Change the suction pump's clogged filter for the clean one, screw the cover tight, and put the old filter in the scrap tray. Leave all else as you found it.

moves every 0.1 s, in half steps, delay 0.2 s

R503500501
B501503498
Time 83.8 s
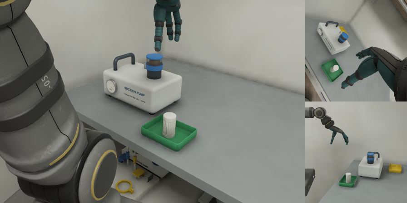C527 R507536394500600500538500593081t513490603i518589604m503590605e466499299

B505511492
R499500503 B511523484
B516535476
B521545470
B525553464
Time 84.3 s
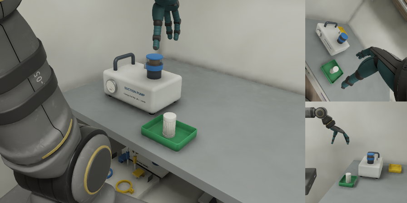C527 R505536398500600500541500591081t513490603i518589604m503590605e460499305

B528559460
B529562457
B530562457
B529560458
B527556461
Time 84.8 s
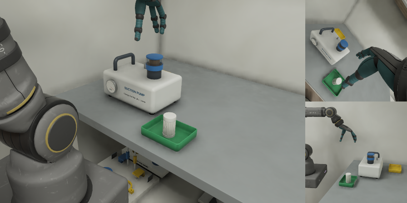C527 R495536417500600500554500584081t513490603i518589604m503590605e439499331

B523549466
B518540472
B513530479
B508518488
hold
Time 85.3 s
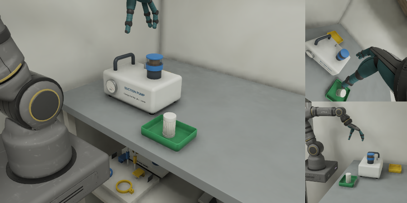C527 R491536433500600500563500578081t513490603i518589604m503590605e425499353

hold
hold
hold
hold
hold
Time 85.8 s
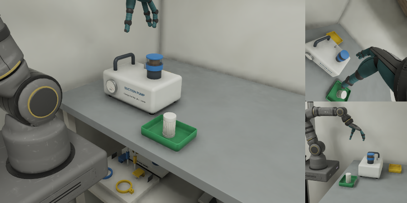C527 R491536434500600500563500577081t513490603i518589604m503590605e424499354

R510510515500508500500t500501501i500499501m500498500
R516524534500516500500t500505501i500495501m500495500
R528542560500528500500t500504501
R536556580500538500500t500506501i500496500m500495500
R543566595500546500500i500500499m500496500
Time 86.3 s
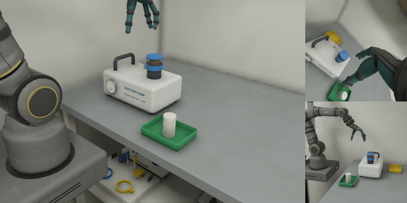C527 R492539437500600500568500573078t513493604i518583606m503586605e425497358

R545570598500548500500t500503500i500502499
R540562587502542499500i500503498
R532550571502534499500i500503498
R522532545504522498500i500503498
Rt500504501i500506499m500498500
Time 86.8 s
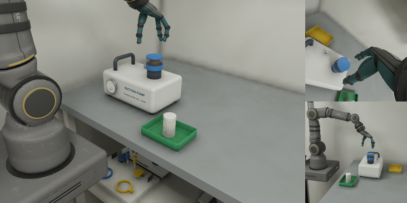C527 R500551454500600499586501551071t513497604i517579607m503582605e435494374

Rt500499500m500499500
Rt500499500i500503498
Ri500499499m500501500
hold
hold
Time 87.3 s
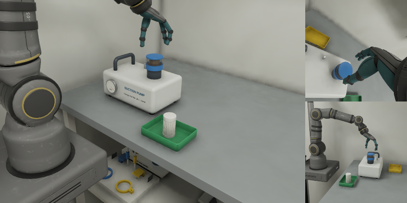C527 R501553457500600500589500546072t513497605i517583606m503581605e438495377

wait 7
R504516500t500502500i500498500
R504534500t500509501i500494501m500497500
R506556499t500502500i500498500m500498500
R504566498t500505500i500496500m500498500
R504566498t500516500i500489500m500494500
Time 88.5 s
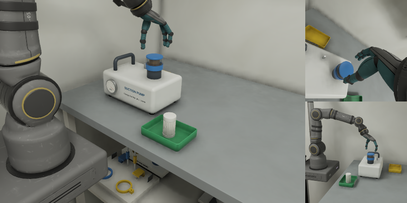C527 R502557457500600500589500546064t513502605i517578606m503580605e438495378

R502558499t500502500i500498500m500498500
R502540499t500496500i500503500
Rt500493499
hold
Rt500500499i500498500m500497500
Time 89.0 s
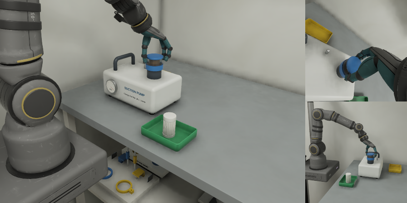C527 R502567457500600500589500546060t513504605i517576606m504577605e440495379

Rt500507500i500492500m500491500
Rt500512500i500489500m500489500
Rt500502500i500501500m500499500
Rt500510500i500497500m500499500
Rt501522497i500489499m500495499
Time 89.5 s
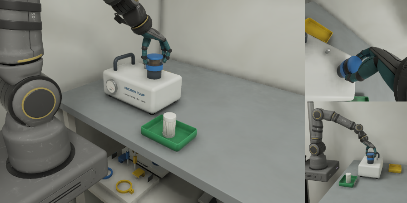C527 R502567457500600500589500546050t513507605i517570606m504569605e440495380

Rt502533493i500479497m500490498
Rt503533492m500490498
R503498501498496501500t503534491i499478496m500488498
R503500501498470501500
R503500501499440503500
R503500501501416502500
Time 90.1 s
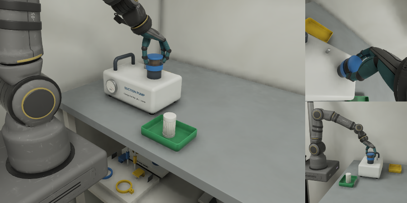C527 R502567457500600500588500547046t512510605i518569606m503569605e440495379

R501500502502404499500
R502500504502400499500t497533491
R502498504502402499500t497522496i501485498m502493499
R502498504502414499500t499505500i500496500m500498500
R502498504502428499500t502499500i499501500m499500500
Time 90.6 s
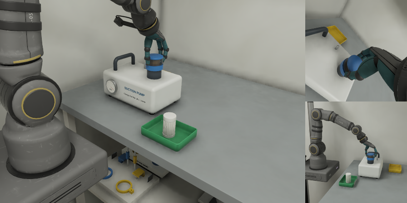C527 R502567457499600499557501582046t517511605i516570605m502568605e441495378

R501498502502438499500t502499500i499502500m499501500
R503498505502450499500t501499500i500502500m500502500
R514496520501474502500t500499500i500503500m500503500
R527492534500498500500t499493500i500507500m501507500
R541494540500516500500t496493499i501507500m501507500
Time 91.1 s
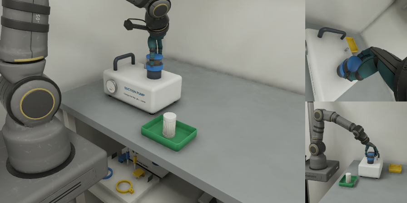C527 R502567457500600500511500599051t518507605i515572605m501570605e446496382

R546494545500524500500t493498500i502504500m502505500
R538494553500528500500t493505500i502499500
R522496560500528500500t496508501
R499496558500528500500t501509501
R479496550500528500500t506508501
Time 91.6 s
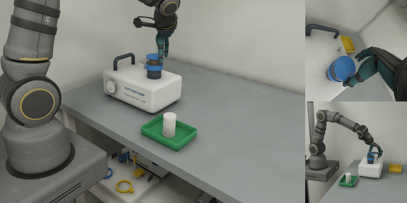C527 R510566464500600500518500598069t507496603i517578606m503577605e453498388

R462496532500528500500t509507501
R451498513500530500500t513503501
R450500488502530499500t514497501
R458502467502530499500t513490501
R475502448500530500500t509485501
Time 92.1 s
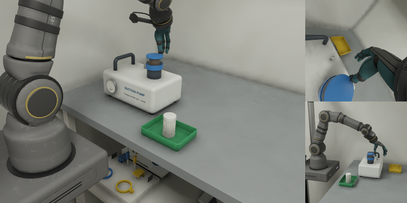C527 R507565472499600500533500594051t506513604i518577606m503577605e451498389

R495504438500528500500t502484500
R519502438500528500500t497485499
R540500445500528500500t492489499
R557498462499528498500t490494499
R567498481500528500500t489500500
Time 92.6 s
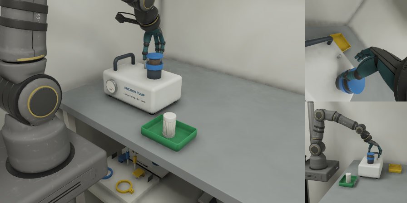C527 R502565463499600500552500585066t525498604i518577606m503577605e443495381

R567498506500526500500t489505501
R559498527502526499500t490509501
R542498546500528500500t497511501
R518498551499528498500t503511501
R493498550499530498500t508509501
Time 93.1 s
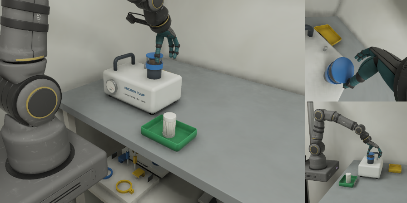C527 R512565460499600500565500576071t507493603i518577606m503577605e446496384

R473498542501530497500t512505502
R457500525502530499500t513501502
R449502504502530499500t514494501
R448504480500528500500t512488500
R458504458499528498500t507484500
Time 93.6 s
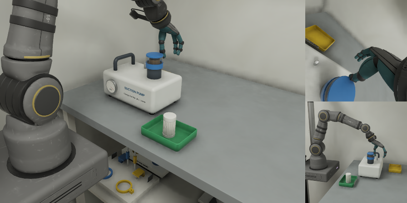C527 R512564469500600500578500562048t510516604i518577606m503577605e447497389

R477502442501528497500t499482499
R498500435502528499500t497485499
R521498437502528499500t492490499
R539498446500528500500t491496500
R555498462500528500500t490501501
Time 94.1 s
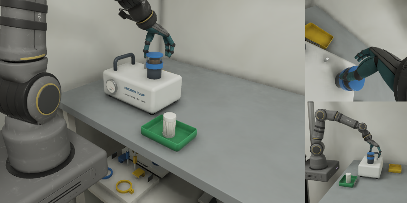C527 R505565461500600500589500546068t525496603i518577606m503577605e442495383

R564498481500526500500t492506501
R565498507500526500500t490512501
R554498530500528500500t497514501
R531498547500528500500t503512501
R509498556502530499500t509508501
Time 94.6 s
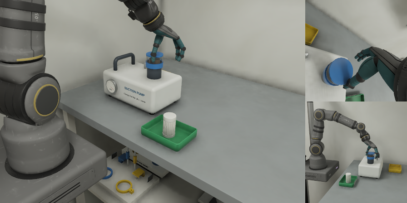C527 R513564454500600500595500532071t506493603i518577606m503577605e444496384

R487500570502530499500t512504502
R466502572501530497500t513498502
R435504544499528498500t513492501
R419502501501528497500t508490500
R424502452501528497500t501494500
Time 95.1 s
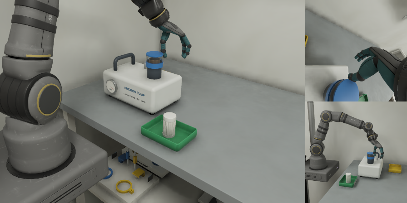C527 R516564464499600500599501514052t510512604i518577606m503577605e448499395

R441504428502526499500t497497500
R466504439500518500500t496499500
hold
Rt498500500
hold
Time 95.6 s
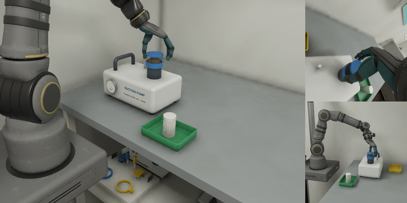C527 R502565458500600501600500496062t514502604i518577606m503577605e442496388

hold
Rt500502500m500499500
Rt500507500i500495500m500493500
Rt500510500i500489500m500489500
Rt500505500m500495500
R502500499t500499500i500496500m500495500
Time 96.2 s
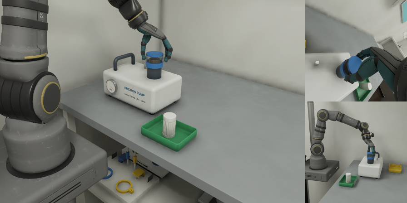C527 R502565457500600500600500495055t513506604i518574606m503573605e442496388

Rt500507500
Rt501519498i500492499m500494499
Rt502529495i499485498m500492498
R502500499500498500500t502529494i499484497m500491497
R502500499500468500500t501530494i499482497m501489498
R502500499500424500500m501489498
R502498499500392500500
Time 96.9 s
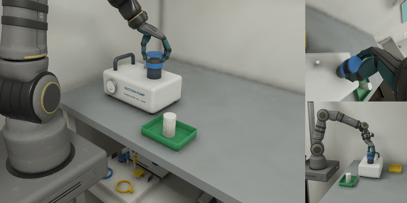C527 R502565457500600500600500496047t513509604i518569605m503568605e442496388

R501498497500380500500
R501498497500382500500
R501498497500388500500
R504498498502394499500
R504498498502396499500
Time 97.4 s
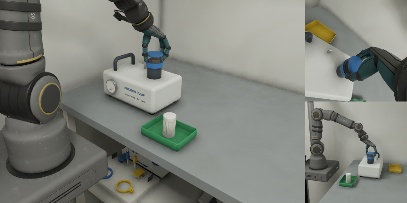C527 R502565457499600499575502566047t514510605i518569605m503569606e441495377

R504498498503390501500
R504496500503382501500
R504496500504370500500
R504494500504360500500
R503496501505380502500
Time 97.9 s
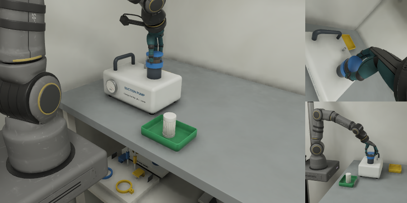C527 R502565457500600498520502598047t514510605i518569605m503569606e443495380

R503496501504420503500
hold
hold
Rt499528494m500487497
hold
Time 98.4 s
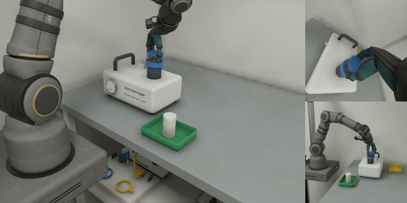C527 R502564457500600500459500591047t514510605i518569605m503569606e452499393

hold
R503486501
R503468501
R505444497500506500500
R511428490500514500500
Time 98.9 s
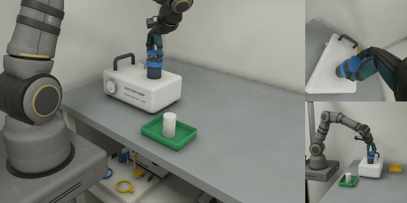C527 R502563457500600500459500591047t512510605i518569605m503569606e452499393

R526434476500522500500
R551452458500530500500
R572488441500538500500
R590524428500544500500
R593562425500550500500t502528494m501487497e512504501
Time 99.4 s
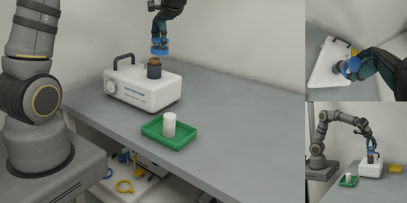C527 R508552452500600500472500596047t512510605i518569605m503569606e451498389

R587590427500552500500
R576610437499552498500
R564624445499552498500
R554634454499552498500
R542640462500554500500
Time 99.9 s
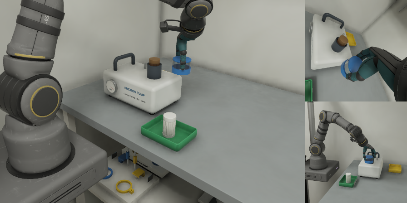C527 R524569439500600500506500600047t512510605i518569605m503569606e455499390

R531632472500548500500
R522612481499540498500
R514580487499528498500t503528494
R506546495
hold
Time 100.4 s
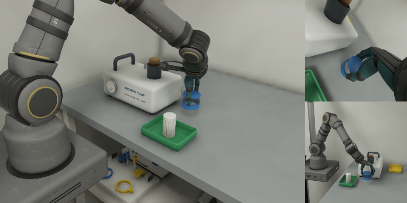C527 R531592434500600500535500594047t512510605i518569605m503569606e460503395

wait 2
R500500500
hold
R500506500
R500514500
R500524500
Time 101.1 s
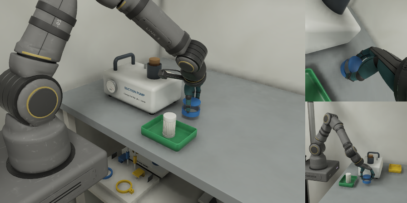C527 R531595433500600500538500592047t513510605i518569605m503569606e461503395

R502530499t502527494m501488497
R502526499t501513498i500491499m501494499
Rt500499500i500501500m500500501
Rm500501500
R500502500t500499500i500502500m500502500
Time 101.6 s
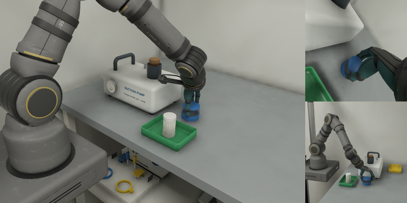C527 R531599433500600500538500592048t513508605i518569605m503569606e463505397

Rt500499500i500502500m500502499
Rt500498500i500503500m500504500
Rt500495500i500505500m500505500
Rt500497500i500503500m500503500
Ri500501500
Rt500499500i500501500m500501500
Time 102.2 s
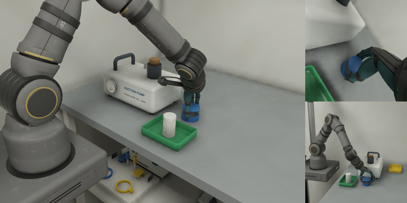C527 R531600433500600500538500592058t513504605i518575605m503574606e463505397

R500486500t500498500i500502500m500503500
R500468500
R499436503500502500500i500502500
R495408504t500501500i499500500m501500500
R486388513498504501500t500501500
R473378522498506501500t500508500i500495500m500497499
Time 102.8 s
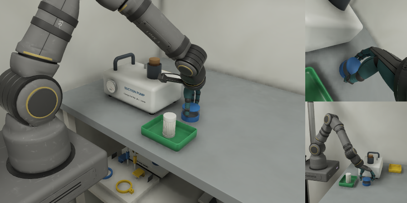C527 R531596433500600500538499592063t513502605i518577606m503577606e461504396

R457380536498506501500t500502500i500498500m500498500
R443386547500506500500t500504500i500498500
R432396557500506500500t501513499i500492500m500494500
R423406566501506502500t500501500i500498500m500497500
R415422572501508502500t500506500i500495500m500496500
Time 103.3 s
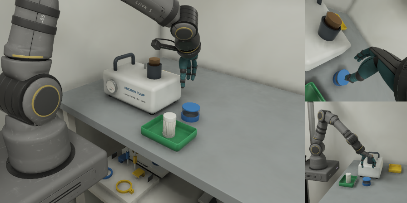C527 R524572439500600500542500591056t513506605i517574606m504575605e448496384

R408438577t499493500i500503500m500501500
R413458573500506500500t500495500
R426476562
R448490545500504500500
R470498525t500499500
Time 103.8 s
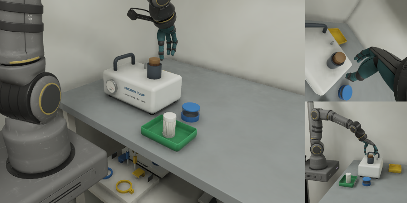C527 R507559453500600500545500589052t513507605i518572606m504572605e442495376

hold
hold
hold
hold
R502520499t500503500i500498500m500497500
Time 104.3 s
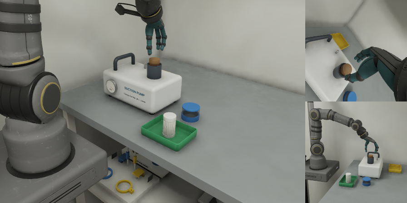C527 R502558457500600500547500589054t513506605i518572606m504573605e441495376

R502540499t500504500i500496500m500496500
R502554499t500504500m500496500
R503554501t500504500i500498500m500499500
R502540499t500501500i500499500m500499500
Rt500503500i500498500m500498500
Rt499500500i500499500m500499500
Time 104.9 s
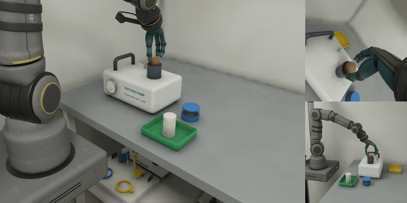C527 R502566457500600500546500589046t513510605i517569606m504569605e442495378

Rt500502500i500498500m500497500
Rt500504500i500495500m500495500
hold
Rt500504500i500495500m500495500
Rt500504500i500494500m500495500
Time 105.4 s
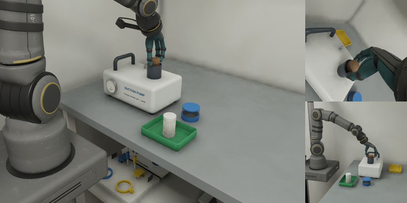C527 R502568457500600500547500589041t513512605i517566606m504566605e442495378

Rt500504500
Rt500500499i500498500m500499500
Rt500505499i500496499m500499499
Rt501511498i500493498m500498499
Rt501515498i500491498m500496499
R500496500t501514497
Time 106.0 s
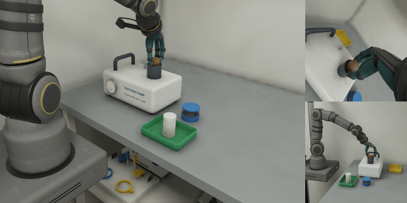C527 R502568457500600500547500589030t513517604i518560605m504560605e442495378

R501476502t501514497i500490498m500495499
R501452502
R503424501
R504408498
R511404499
R523414498
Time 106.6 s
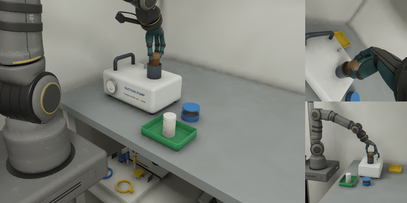C527 R502560457500600500546500589029t513518604i518560606m504559605e441495376

R554442496
R584476495
R610516494
R624550494
R621580493e554528594
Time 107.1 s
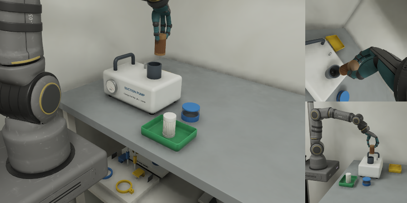C527 R510548457500600500547500589029t513518604i518560606m504559605e444495381

R614600492
R601614494
R590624494
R577632494
R568634494
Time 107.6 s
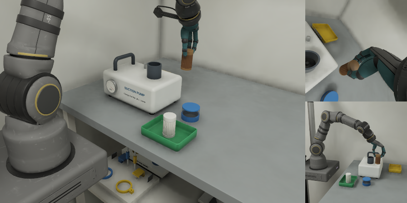C527 R532564456499600499546501589029t513518604i518560606m504559605e456502398

R551620496
R536598496
R520574499
R509556500
R504536500
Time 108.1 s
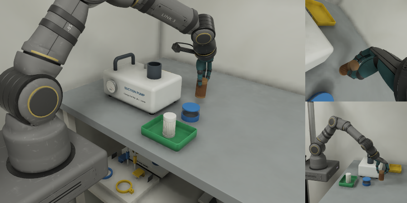C527 R543585455500600500546501589029t513518604i518560606m504559605e466510404

hold
hold
hold
Rt501510498i499492498m500497499
R500500500t500503500i500497500m500499500
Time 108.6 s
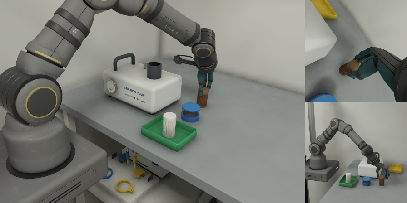C527 R544593455500600500547500589031t513517605i518560606m504559605e469512405

Rt500499500i500501500m500501500
Rt500499500i500502500
Rt500499500i500502500m500502500
Rt500498500i500502500m500503500
Rt500494500i500506500m500507500
R500496500t500498500i500502500m500503500
R499476498t500494500i500506500m500507500
R498452496t500494500i499507500m500507500
R490428483
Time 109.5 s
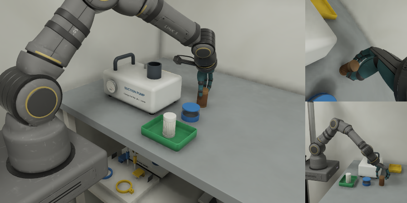C527 R544593455500600500547500589041t513512605i518566606m503566605e469512404

R479420466
R459428438
R442446412
R427470393
R420488383
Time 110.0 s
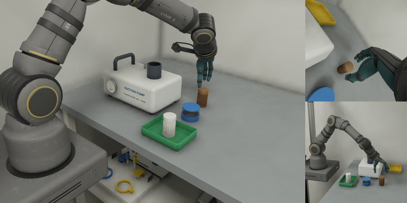C527 R540580449500600500547500588053t512507605i517573606m503572605e461504397

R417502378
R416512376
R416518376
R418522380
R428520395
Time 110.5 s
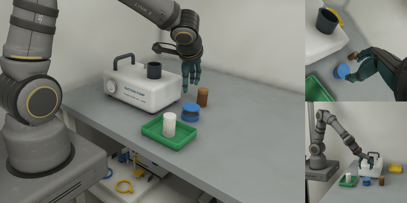C527 R525578427501600500547499588053t512506605i517573606m503572605e447495379

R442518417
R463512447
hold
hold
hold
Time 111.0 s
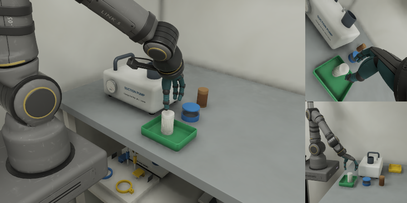C527 R513581410501600500547499589053t512506605i517573606m503572605e438495368

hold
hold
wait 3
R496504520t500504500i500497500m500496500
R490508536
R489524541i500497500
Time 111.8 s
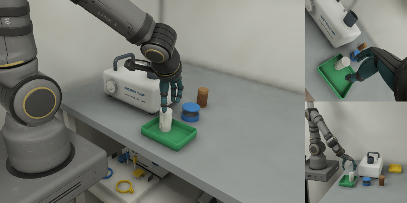C527 R512582409500600500547500588053t512507605i517572606m503572605e438495367

R491538533i500500499m500499500
R496550520t500507500i500497500m500498500
R500552509t500501500i500499500m500499500
R501540502i500498500
Rt500497500
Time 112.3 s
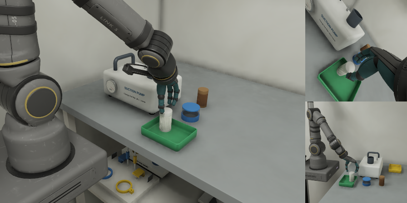C527 R511587414500600500547500589043t513513605i517569605m503568605e440494370

hold
Rt500503500i500497500m500497500
Rt500505500i500495500m500495500
Rm500495500
R501500502t500505500i500495500m500495500
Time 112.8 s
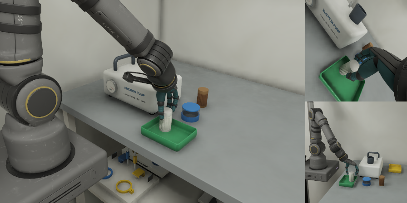C527 R511591414500600500547500588040t513513605i517565605m504565605e443495373

Rt500504500i500495500m500495500
Rt500504500
Rt500504499i500498499m500500499
Rt501509498i500495499m500499499
R502496499t501514497i500492498m500497499
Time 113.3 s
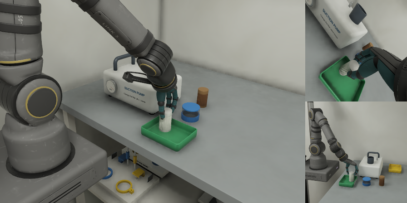C527 R511591415500600500547500589032t512516605i517561605m504560605e443495373

R501478502
R501452502t501513497i500490498m500495499
R499418512500502500500
R497392521500504500500
R494378543
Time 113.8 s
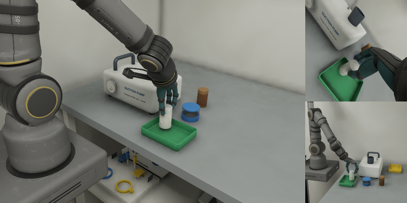C527 R510586415500600500547500589029t512518604i518561605m503560605e440494370

R489376561500506500500
R485382580500506500500
R480390594500508500500
R480402607
R477414615501506502500
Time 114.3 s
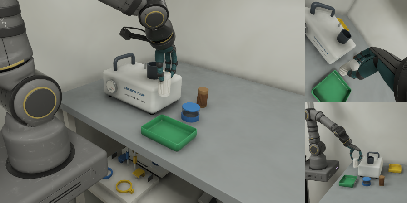C527 R508563426500600500549500587029t512518604i518561605m503560605e432495365

R476438627501506502500
R475462629501506502500
R477490615502506499500
R480508594
R487514557
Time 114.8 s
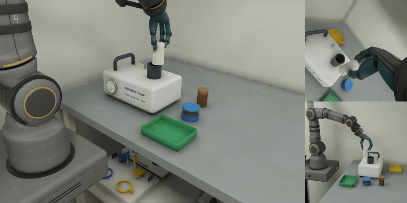C527 R504551447500600499553501585029t512518604i518561605m503560605e435494370

R494510529
hold
hold
hold
hold
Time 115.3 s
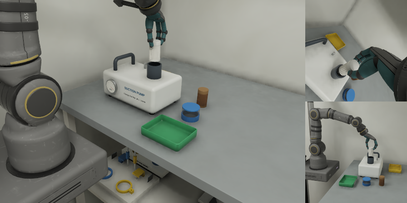C527 R502553457500600500554500584029t512518604i518561605m503560605e439494376

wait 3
R502510499
R502520499
R502528499
R502532499
R502538499t502513497i499490498
R500544500
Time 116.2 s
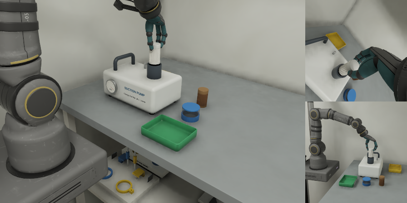C527 R502556457500600500554500584029t512518604i518561605m503560605e439494376

R500546500
R500544500
R502538499
R502534499
R502524499
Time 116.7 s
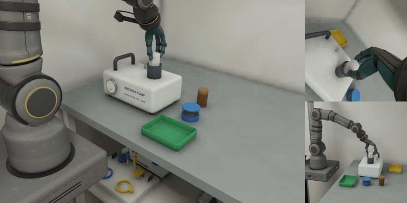C527 R502565457500600500554500584029t513518604i517561605m503559605e441495377

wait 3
Rt501510498i500493498m500497499
R501500502t500503500i500497500m500499500
Rt500499500i500501500m500501500
Rt500499500i500501500m500502500
Rt500498500i500502500m500502500
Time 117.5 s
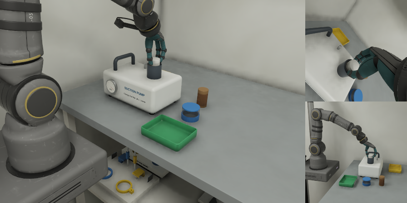C527 R502567457500600500554500584032t513516604i517562605m503561605e441495378

Rt500498500i500503500m500503500
Rt500494500i500506500m500507500
R502496499t500489500i500511500m500512500
R502478499t500485500i500515500m500516500
R504456498t500486500i500513500m500514500
R515438489
R530434479
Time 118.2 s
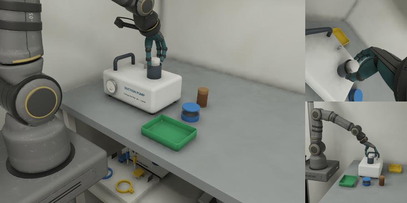C527 R502567457500600500554500584054t513506605i518574605m503573605e441495378

R555452458
R578476441
R592516427
R595550426
R590582428
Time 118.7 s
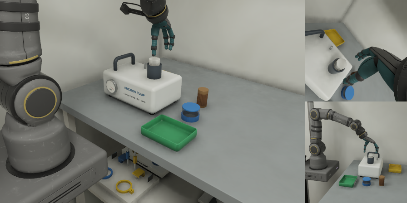C527 R508557452500600500554500584072t513497604i518581605m503581605e440494376

R583602436
R571616444
R559624452
R544612463
R534592473
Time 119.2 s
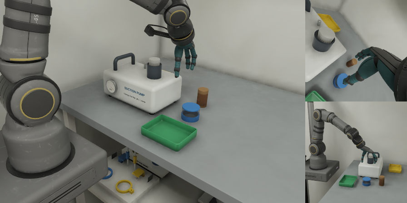C527 R525571439500600500554500584072t513497604i518581605m503581605e449496381

R519560484
R509532491
hold
hold
hold
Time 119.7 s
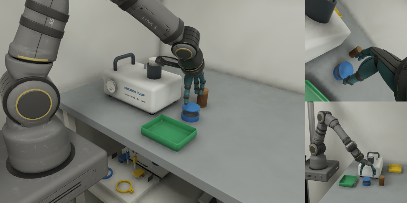C527 R532588433500600500554500584072t513497604i518581605m503581605e459499385

hold
hold
hold
R501498502
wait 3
R500514500t500503500i500497500m500497500
R500528500m500499500
R500546500t500512501i500492501m500496500
R502554499t500502500i500499500m500499500
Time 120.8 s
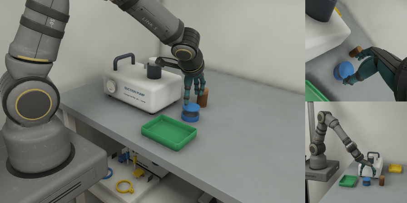C527 R531589433500600500554500584069t513498605i518580605m503580605e459500386

R500552500t500509500i500494500m500496500
R499546498t500496499i500502499m500499500
R499530498
hold
Rt500498500
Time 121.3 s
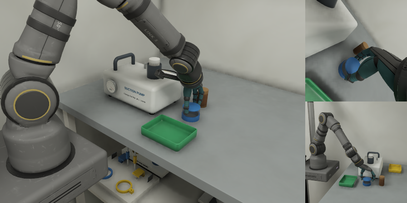C527 R531598433500600500554500584057t513506605i517574605m503577605e463502387

Rt500504500i500496500m500497500
Rt500506500i500493500m500491500
Rm500493500
Rt500506500i500494500m500495500
Rt500505500i500495500m500496500
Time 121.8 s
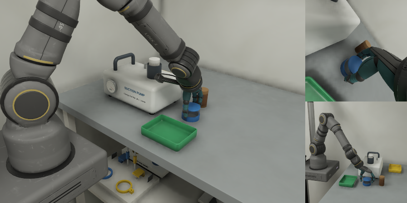C527 R531600433500600500554500584054t513505604i517573605m503572605e465502387

Ri500497500m500499500
Rt501513499i500492500m500496499
Rt501523497i500486499m500493499
R501496502t502526496i500484498m500492498
R501476502500498500500t502526495i499482497m501490498
R501450502500496500500i499482497
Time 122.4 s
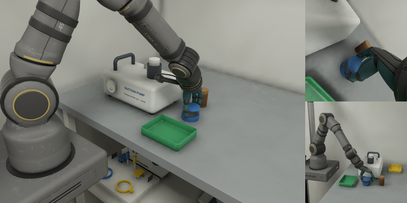C527 R531600433500600500554500584047t513509604i518569605m503569605e465502387

R497410504501490502500
R494380505501484502500
R484360512500480500500
R474356519498480501500
R460360532498480501500
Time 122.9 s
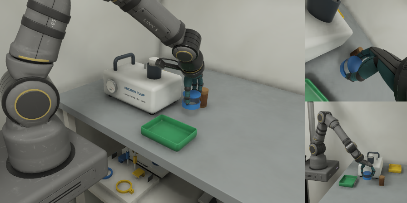C527 R530583434500600501548499588047t513509604i518569605m504569605e457499384

R446368544498478501500
R430382558500478500500
R415402567500478500500
R402432578501478502500
R396462583501478502500
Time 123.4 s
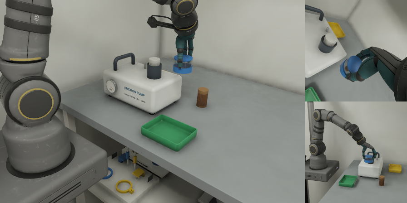C527 R520559443500600500535500594047t513509604i518569605m504569605e447495380

R407494575501480502500
R425516560500484500500
R454518538500490500500
hold
R493504508
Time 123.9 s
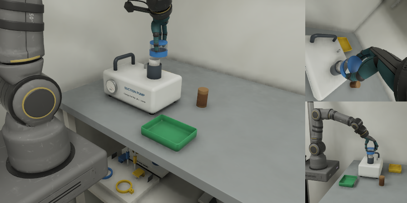C527 R503556456500600500523500597047t513509604i518569605m504569605e443495379

hold
hold
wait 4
R502516499
R504530498
R504540498
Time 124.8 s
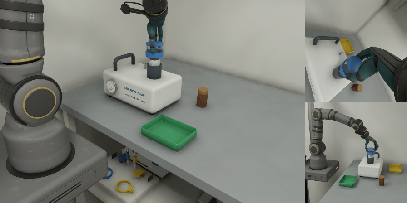C527 R502557457500600500522500598047t513509604i518569605m504569605e443495379

R504538498
R502532499
R502528499
R500520500
hold
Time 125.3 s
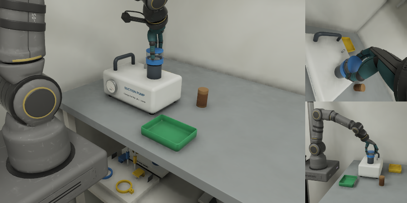C527 R502563457500600500522500598047t513509604i518569605m504569605e444495380

hold
hold
R502502499498532501500
R502504499498564501500
R502504499498592501500
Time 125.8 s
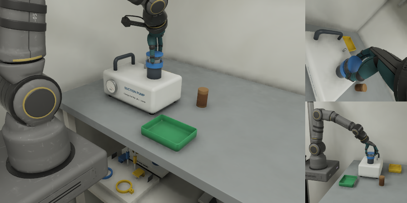C527 R502565457500600500524500597047t513509604i518569605m504569605e444495380

R500504500500600500500
R500502500502602499500
R500502500502596499500t502514498i499490499m500495499
R503502501501582497500t501501500i500499500m500499500
R503502501501568497500t501499500i500501500m500501500
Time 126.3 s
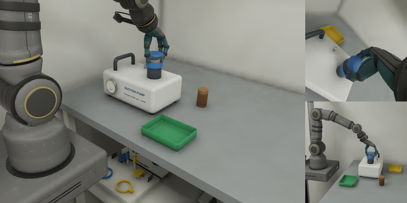C527 R502565457499600500576501565047t512510604i518570605m504569605e440495378

R503502501499560498500t500498500i500501500m500501500
R508498507499546498500t501499500i500502500m500502500
R521494521500526500500t501498500i500502500m500503500
R530492535500506500500t501493500i500507500m500507500
R532494549500492500500t502495500i500505500m500505500
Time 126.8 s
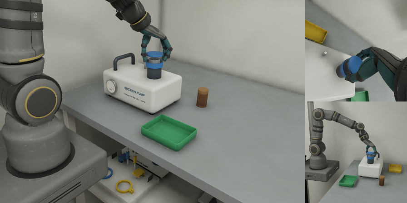C527 R503565458500600500595500532055t512504604i518572605m504572605e442495382

R538494551502486499500
R548496544502484499500t500504500
R557498526500484500500t497506501
R560500505500484500500t494507501
R556500482500482500500t491507501
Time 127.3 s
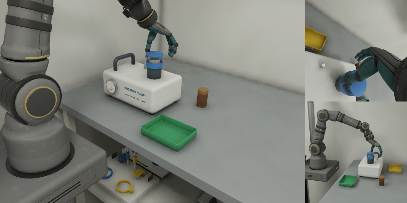C527 R509565467500600500593500538067t520497604i518577605m503577605e448497388

R544500461500482500500
R524502449500482500500t488501499
R499504443500482500500t486496499
R476506449502482499500t487491498
R457506461502482499500t492486498
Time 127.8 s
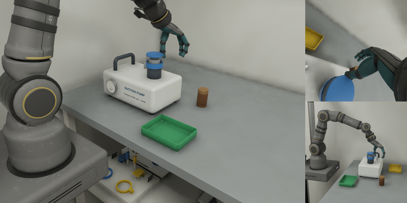C527 R517564463499600500589501546050t515514605i518577605m503577605e450497388

R445504482502482499500t498484499
R440502504500484500500t503486499
R446500526500484500500t507490500
R458500547499484498500t510495500
R478500557500484500500t513499501
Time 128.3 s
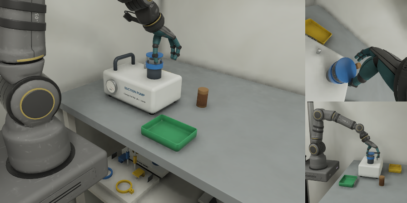C527 R508565457500600500583500556066t500498602i518577605m503577605e443495381

R499500563500484500500t514503502
R523500558500484500500t511508502
R543500544500484500500t504511502
R553502523500484500500t499511501
R555502500502484499500t496509501
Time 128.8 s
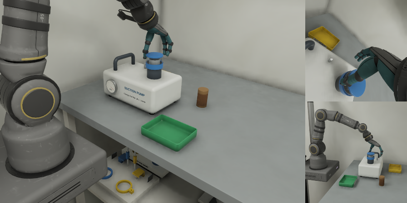C527 R506565468500600500576500565068t521496604i518577605m503577605e447496386

R551502478502484499500t495507501
R539502457502482499500t492503500
R519504447500482500500t489498500
R495506443500482500500t488492500
R471508449500482500500t486485500
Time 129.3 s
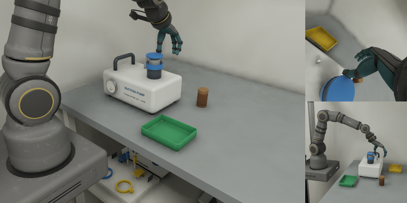C527 R514565466500600500569500572047t522517604i518577605m503577605e451497386

R450508464500482500500t491480499
R438506485499482498500t497479499
R436502511499482498500t504483499
R446502530502484499500t508491500
R463500547502484499500t512497501
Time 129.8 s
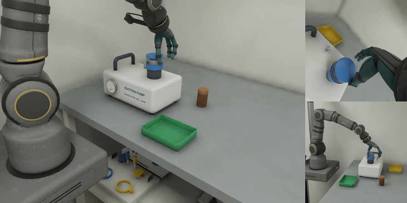C527 R507566459500600500560500580068t500496602i518577605m503577605e444495381

R481500558502484499500t513502502
R505500562500484500500t511507502
R528502553500484500500t505511502
R544502537500484500500t499512501
R553502514500484500500t496511501
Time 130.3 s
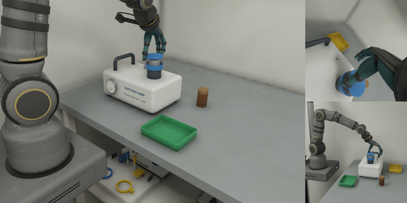C527 R502566469500600500552500586070t521494603i518577605m503577605e448496384

R556502493502484499500t491508500
R551504471502482499500t488504500
R533504453502482499500t486498500
R513506443502482499500t485492500
R486506443500482500500t489486500
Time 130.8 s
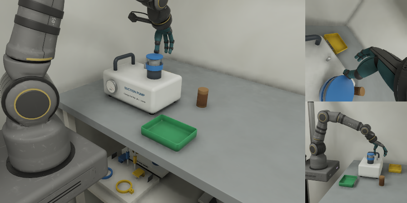C527 R511565469500600500543500590048t518516603i518577605m503577605e454498386

R464508444500482500500t493482500
R441508446500482500500t500479500
R439508456502486499500t505482499
R453504471t509488500
Rt508497501
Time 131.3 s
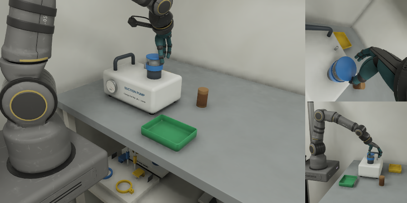C527 R507567460499600500533500594062t502502603i518577605m503577605e450496382

Rt506504501
Rt504506501
Rt502505501
hold
Rt500506500i500494500m500495500
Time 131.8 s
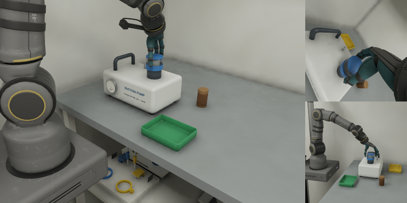C527 R502567457500600500531500595063t513501604i518577605m503577605e444495379

Rt500511500i500489500m500489500
Rt500506500i499496500m500498500
Rt500501500i500499500m500499500
Rt500503500i500497500m500499500
Rt501516499i500489499m500493499
Rt501527496i499482498m500490499
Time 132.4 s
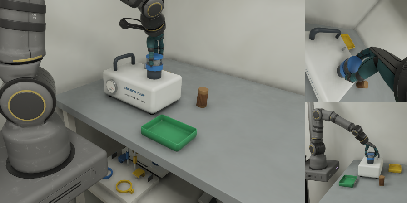C527 R502567457500600500531500595052t513506604i518571605m503571605e444495380

Rt502531493i499480496m500490498
R502500499500510500500t502532493i499479496m500489498
R502500499500534500500
R503500501500558500500
R502500499500576500500
R502500499500582500500
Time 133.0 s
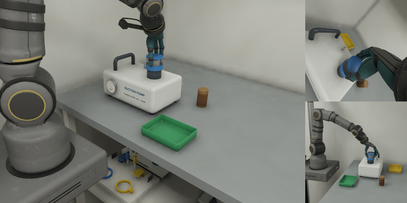C527 R502567457500600500535500594047t512509605i519568605m503568605e443495379

R504500498500586500500t507531493
R504500498500574500500
R505500497500552500500t511531493m500487497
R506500495500530500500t517531493m499486497
Rt520531493
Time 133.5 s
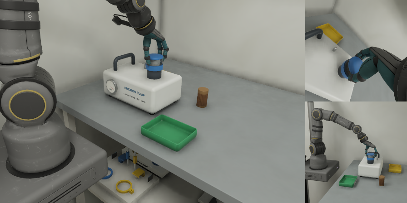C527 R501567458500600500576500565046t503510604i521567605m505570605e439495379

hold
Rt521531493i495480496m499488498
hold
Rt513518498i497489498m499494499
R502498499t501502500i500499500m501500500
Rt499499500i501501500m501501500
Rt500499500i501501500m501502500
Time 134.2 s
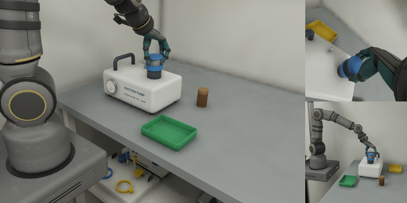C527 R502567457500600500582500557045t504510604i520568605m503568605e439495379

Rt500499500i500502500m500502500
Rt501498500i500502500m500503500
Rt504492500i499508500m500508500
Rt507488500i498512500m499513500
Rt507488501i497512500m499512500
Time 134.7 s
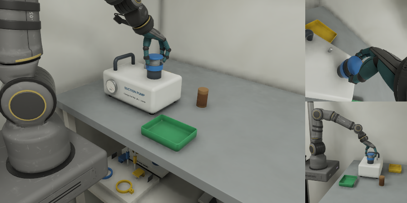C527 R502567457500600500583500555051t503507604i521570605m504571605e439495379

Rt506493501m499507500
R502490499t504500501i498501500m500500499
R502466499t502503500i499498500m500498500
R506442499500498500500
R515422499500496500500
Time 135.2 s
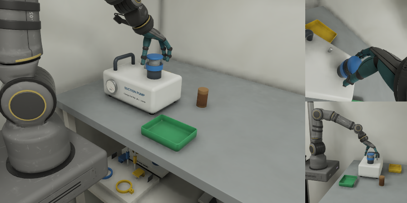C527 R502566457500600500584500555075t512496605i518583605m503583605e439495379

R537428498500492500500t501502500i500496500m500495500
R567450497500488500500t501504500i500495500
R598486495500486500500t501505500m500495500
R621522493500484500500t500504500i500495500m500495500
R629554492500484500500t500504500i500496500m500495500
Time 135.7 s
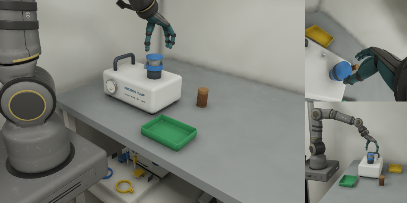C527 R508554457500600500581500559065t513500605i518577605m504578605e441495380

R629578492502482499500i500498500m500499500
R620596491502482499500t500512500i500493500m500497500
R612608493502482499500t500501500i500499500m500499500
R595610494502484499500t500509500i500493500m500495500
R577598494502486499500t500497500i500502500m499500500
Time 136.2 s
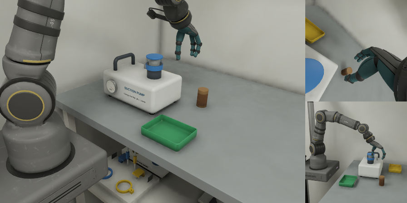C527 R532566456499600500574501568051t513508605i518571605m504573605e462500384

R554576496501490497500m500501500
R530546497m500502500
R513522500
hold
R502502499500500500500
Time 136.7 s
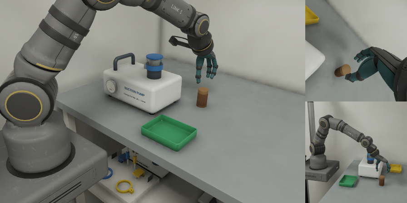C527 R544582455500600500568500573053t513507605i518572605m503573605e474507385

R500500500
hold
R500504500t500504500i500496500m500496500
R500516500i500498500m500498500
R498530501t500501500i500499500
R498542501t500501500i500499500m500499500
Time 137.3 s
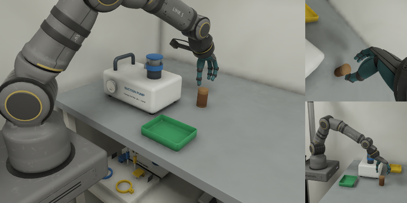C527 R544583455500600500568500573050t513508605i518570605m503571605e474507385

R498546501t500506500i500495500m500497500
R498544501t500501500i500499500m500499500
R500534500t500506499i500496499m500497499
Rt500498500i500501500m500499500
R502510499
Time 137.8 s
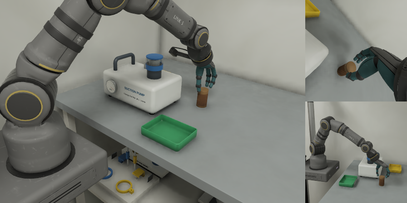C527 R544590455500600500568500573043t513512605i518567606m503569605e476509386

hold
Rt500505500i500495500m500495500
R500500500t500505500i500495500
Ri500495500m500495500
Rt500505500i500495500m500495500
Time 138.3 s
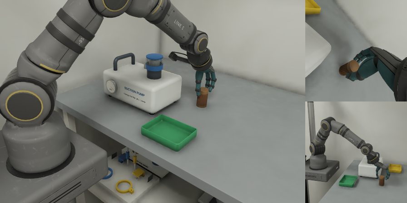C527 R544592455500600500568500573040t513513605i518566605m503566605e477510387

Ri500495500m500496500
Rt500502500i500498500m500499500
Rt500507498i500496499m500499499
Rt501513497i500493498m500498499
R500490500t501514497i500492498m500497499
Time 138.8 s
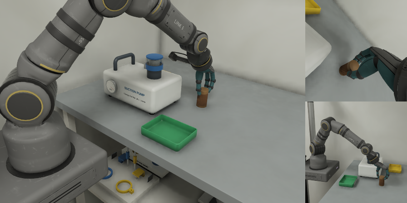C527 R544592455500600500568500573032t513516605i518561606m503561605e477510387

R499468503500498500500t501514497i499490498m500495499
R494440510t501513497e486488489
R485414525
R471404547500496500500
R453414573
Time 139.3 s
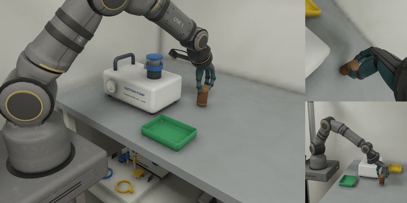C527 R544587455500600500568500574029t513518604i518561605m503560605e475508386

R439434596500496500500
R428460610500496500500
R423480617500496500500
R420496620500496500500
R421506622500496500500
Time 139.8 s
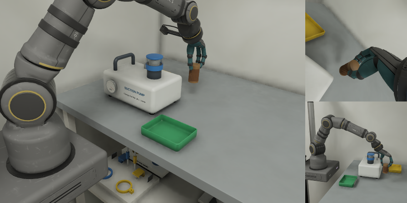C527 R534573471500600500566500575029t513518604i517561605m503560605e469507393

R421514622500496500500
R421520622500496500500
R420526620502496499500
R422532619502494499500
R423536617
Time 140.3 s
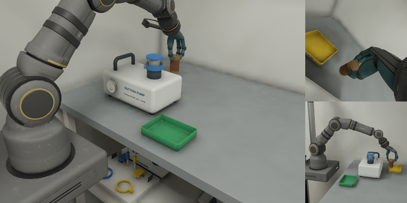C527 R518575495500600499564501577029t513518604i517561605m503560605e467513407

R429538607
R439534591502496499500
R456528565
R474516539
hold
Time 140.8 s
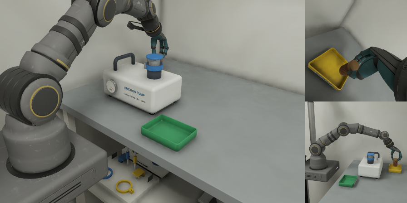C527 R505582516500600500562500579029t513518604i517561605m503560605e463525421

hold
hold
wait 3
R503498496
hold
hold
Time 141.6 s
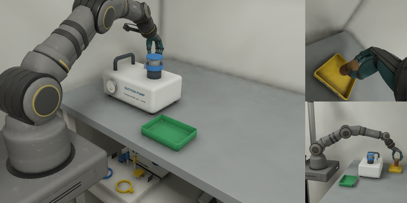C527 R502584519500600500561500579029t513518604i517561605m503560605e463526423

hold
hold
R502516499
R502534499t501510498i500492498m500497499
R501546497t500503500i500497500m500499500
R501544497t500499500i500501500m500501500
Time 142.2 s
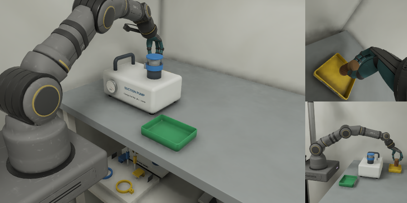C527 R502585519500600500561500579029t513518604i518561605m503560605e463526423

R499530498t500499500i500502500m500502500
Rt500499500i500502500m500502500
Rt500498500i500502500m500503500
Rt500495500i500505500m500506500
R502500499t500494500i500506500m500506500
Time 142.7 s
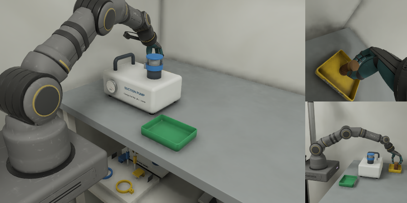C527 R502591519500600500561500579034t512516605i518563605m503562605e463528424

R502496499t500498500i500501500m500501500
R502476499t500495500i500505500m500505500
R501450497t500490500i500509500m500509500
R497412495t501487500i500513500m500514500
R491384486t501499500i500501500m500501500
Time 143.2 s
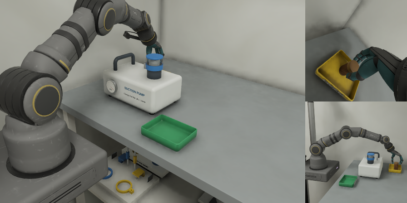C527 R502589519500600500561500579050t512508605i518571606m503571605e463527424

R483368473t500498500i500501500m500502500
R472368460t500494500i500505500m500505500
R469386457t500487499i500511500m500513500
R471410463t500488498i500510499m500513500
R481442474i500508498
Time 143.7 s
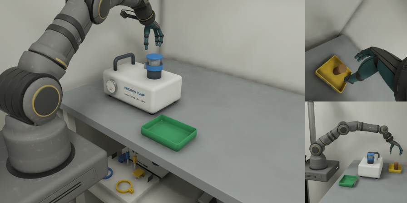C527 R499566514501600501561499579072t513497605i518582606m503582606e460517417

Ri500504499
hold
Rt500499500
hold
hold
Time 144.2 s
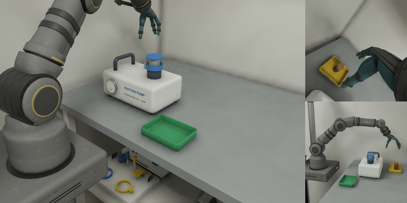C527 R496559511500600500561499579081t513490603i518589604m503590606e458513414

hold
hold
hold
hold
hold
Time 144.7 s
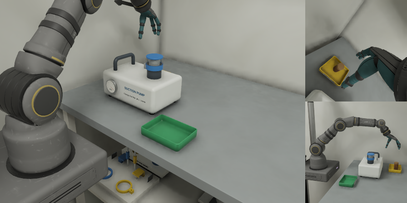C527 R496559511500600500561500579081t513489603i518589604m503590606e458513414

hold
hold
hold
hold
hold
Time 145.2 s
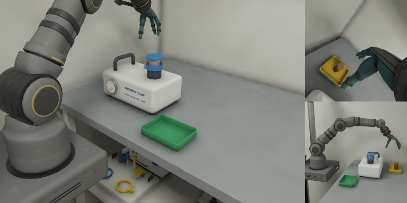C527 R496559511500600500561500579081t513489603i518589604m503590606e458513414

done
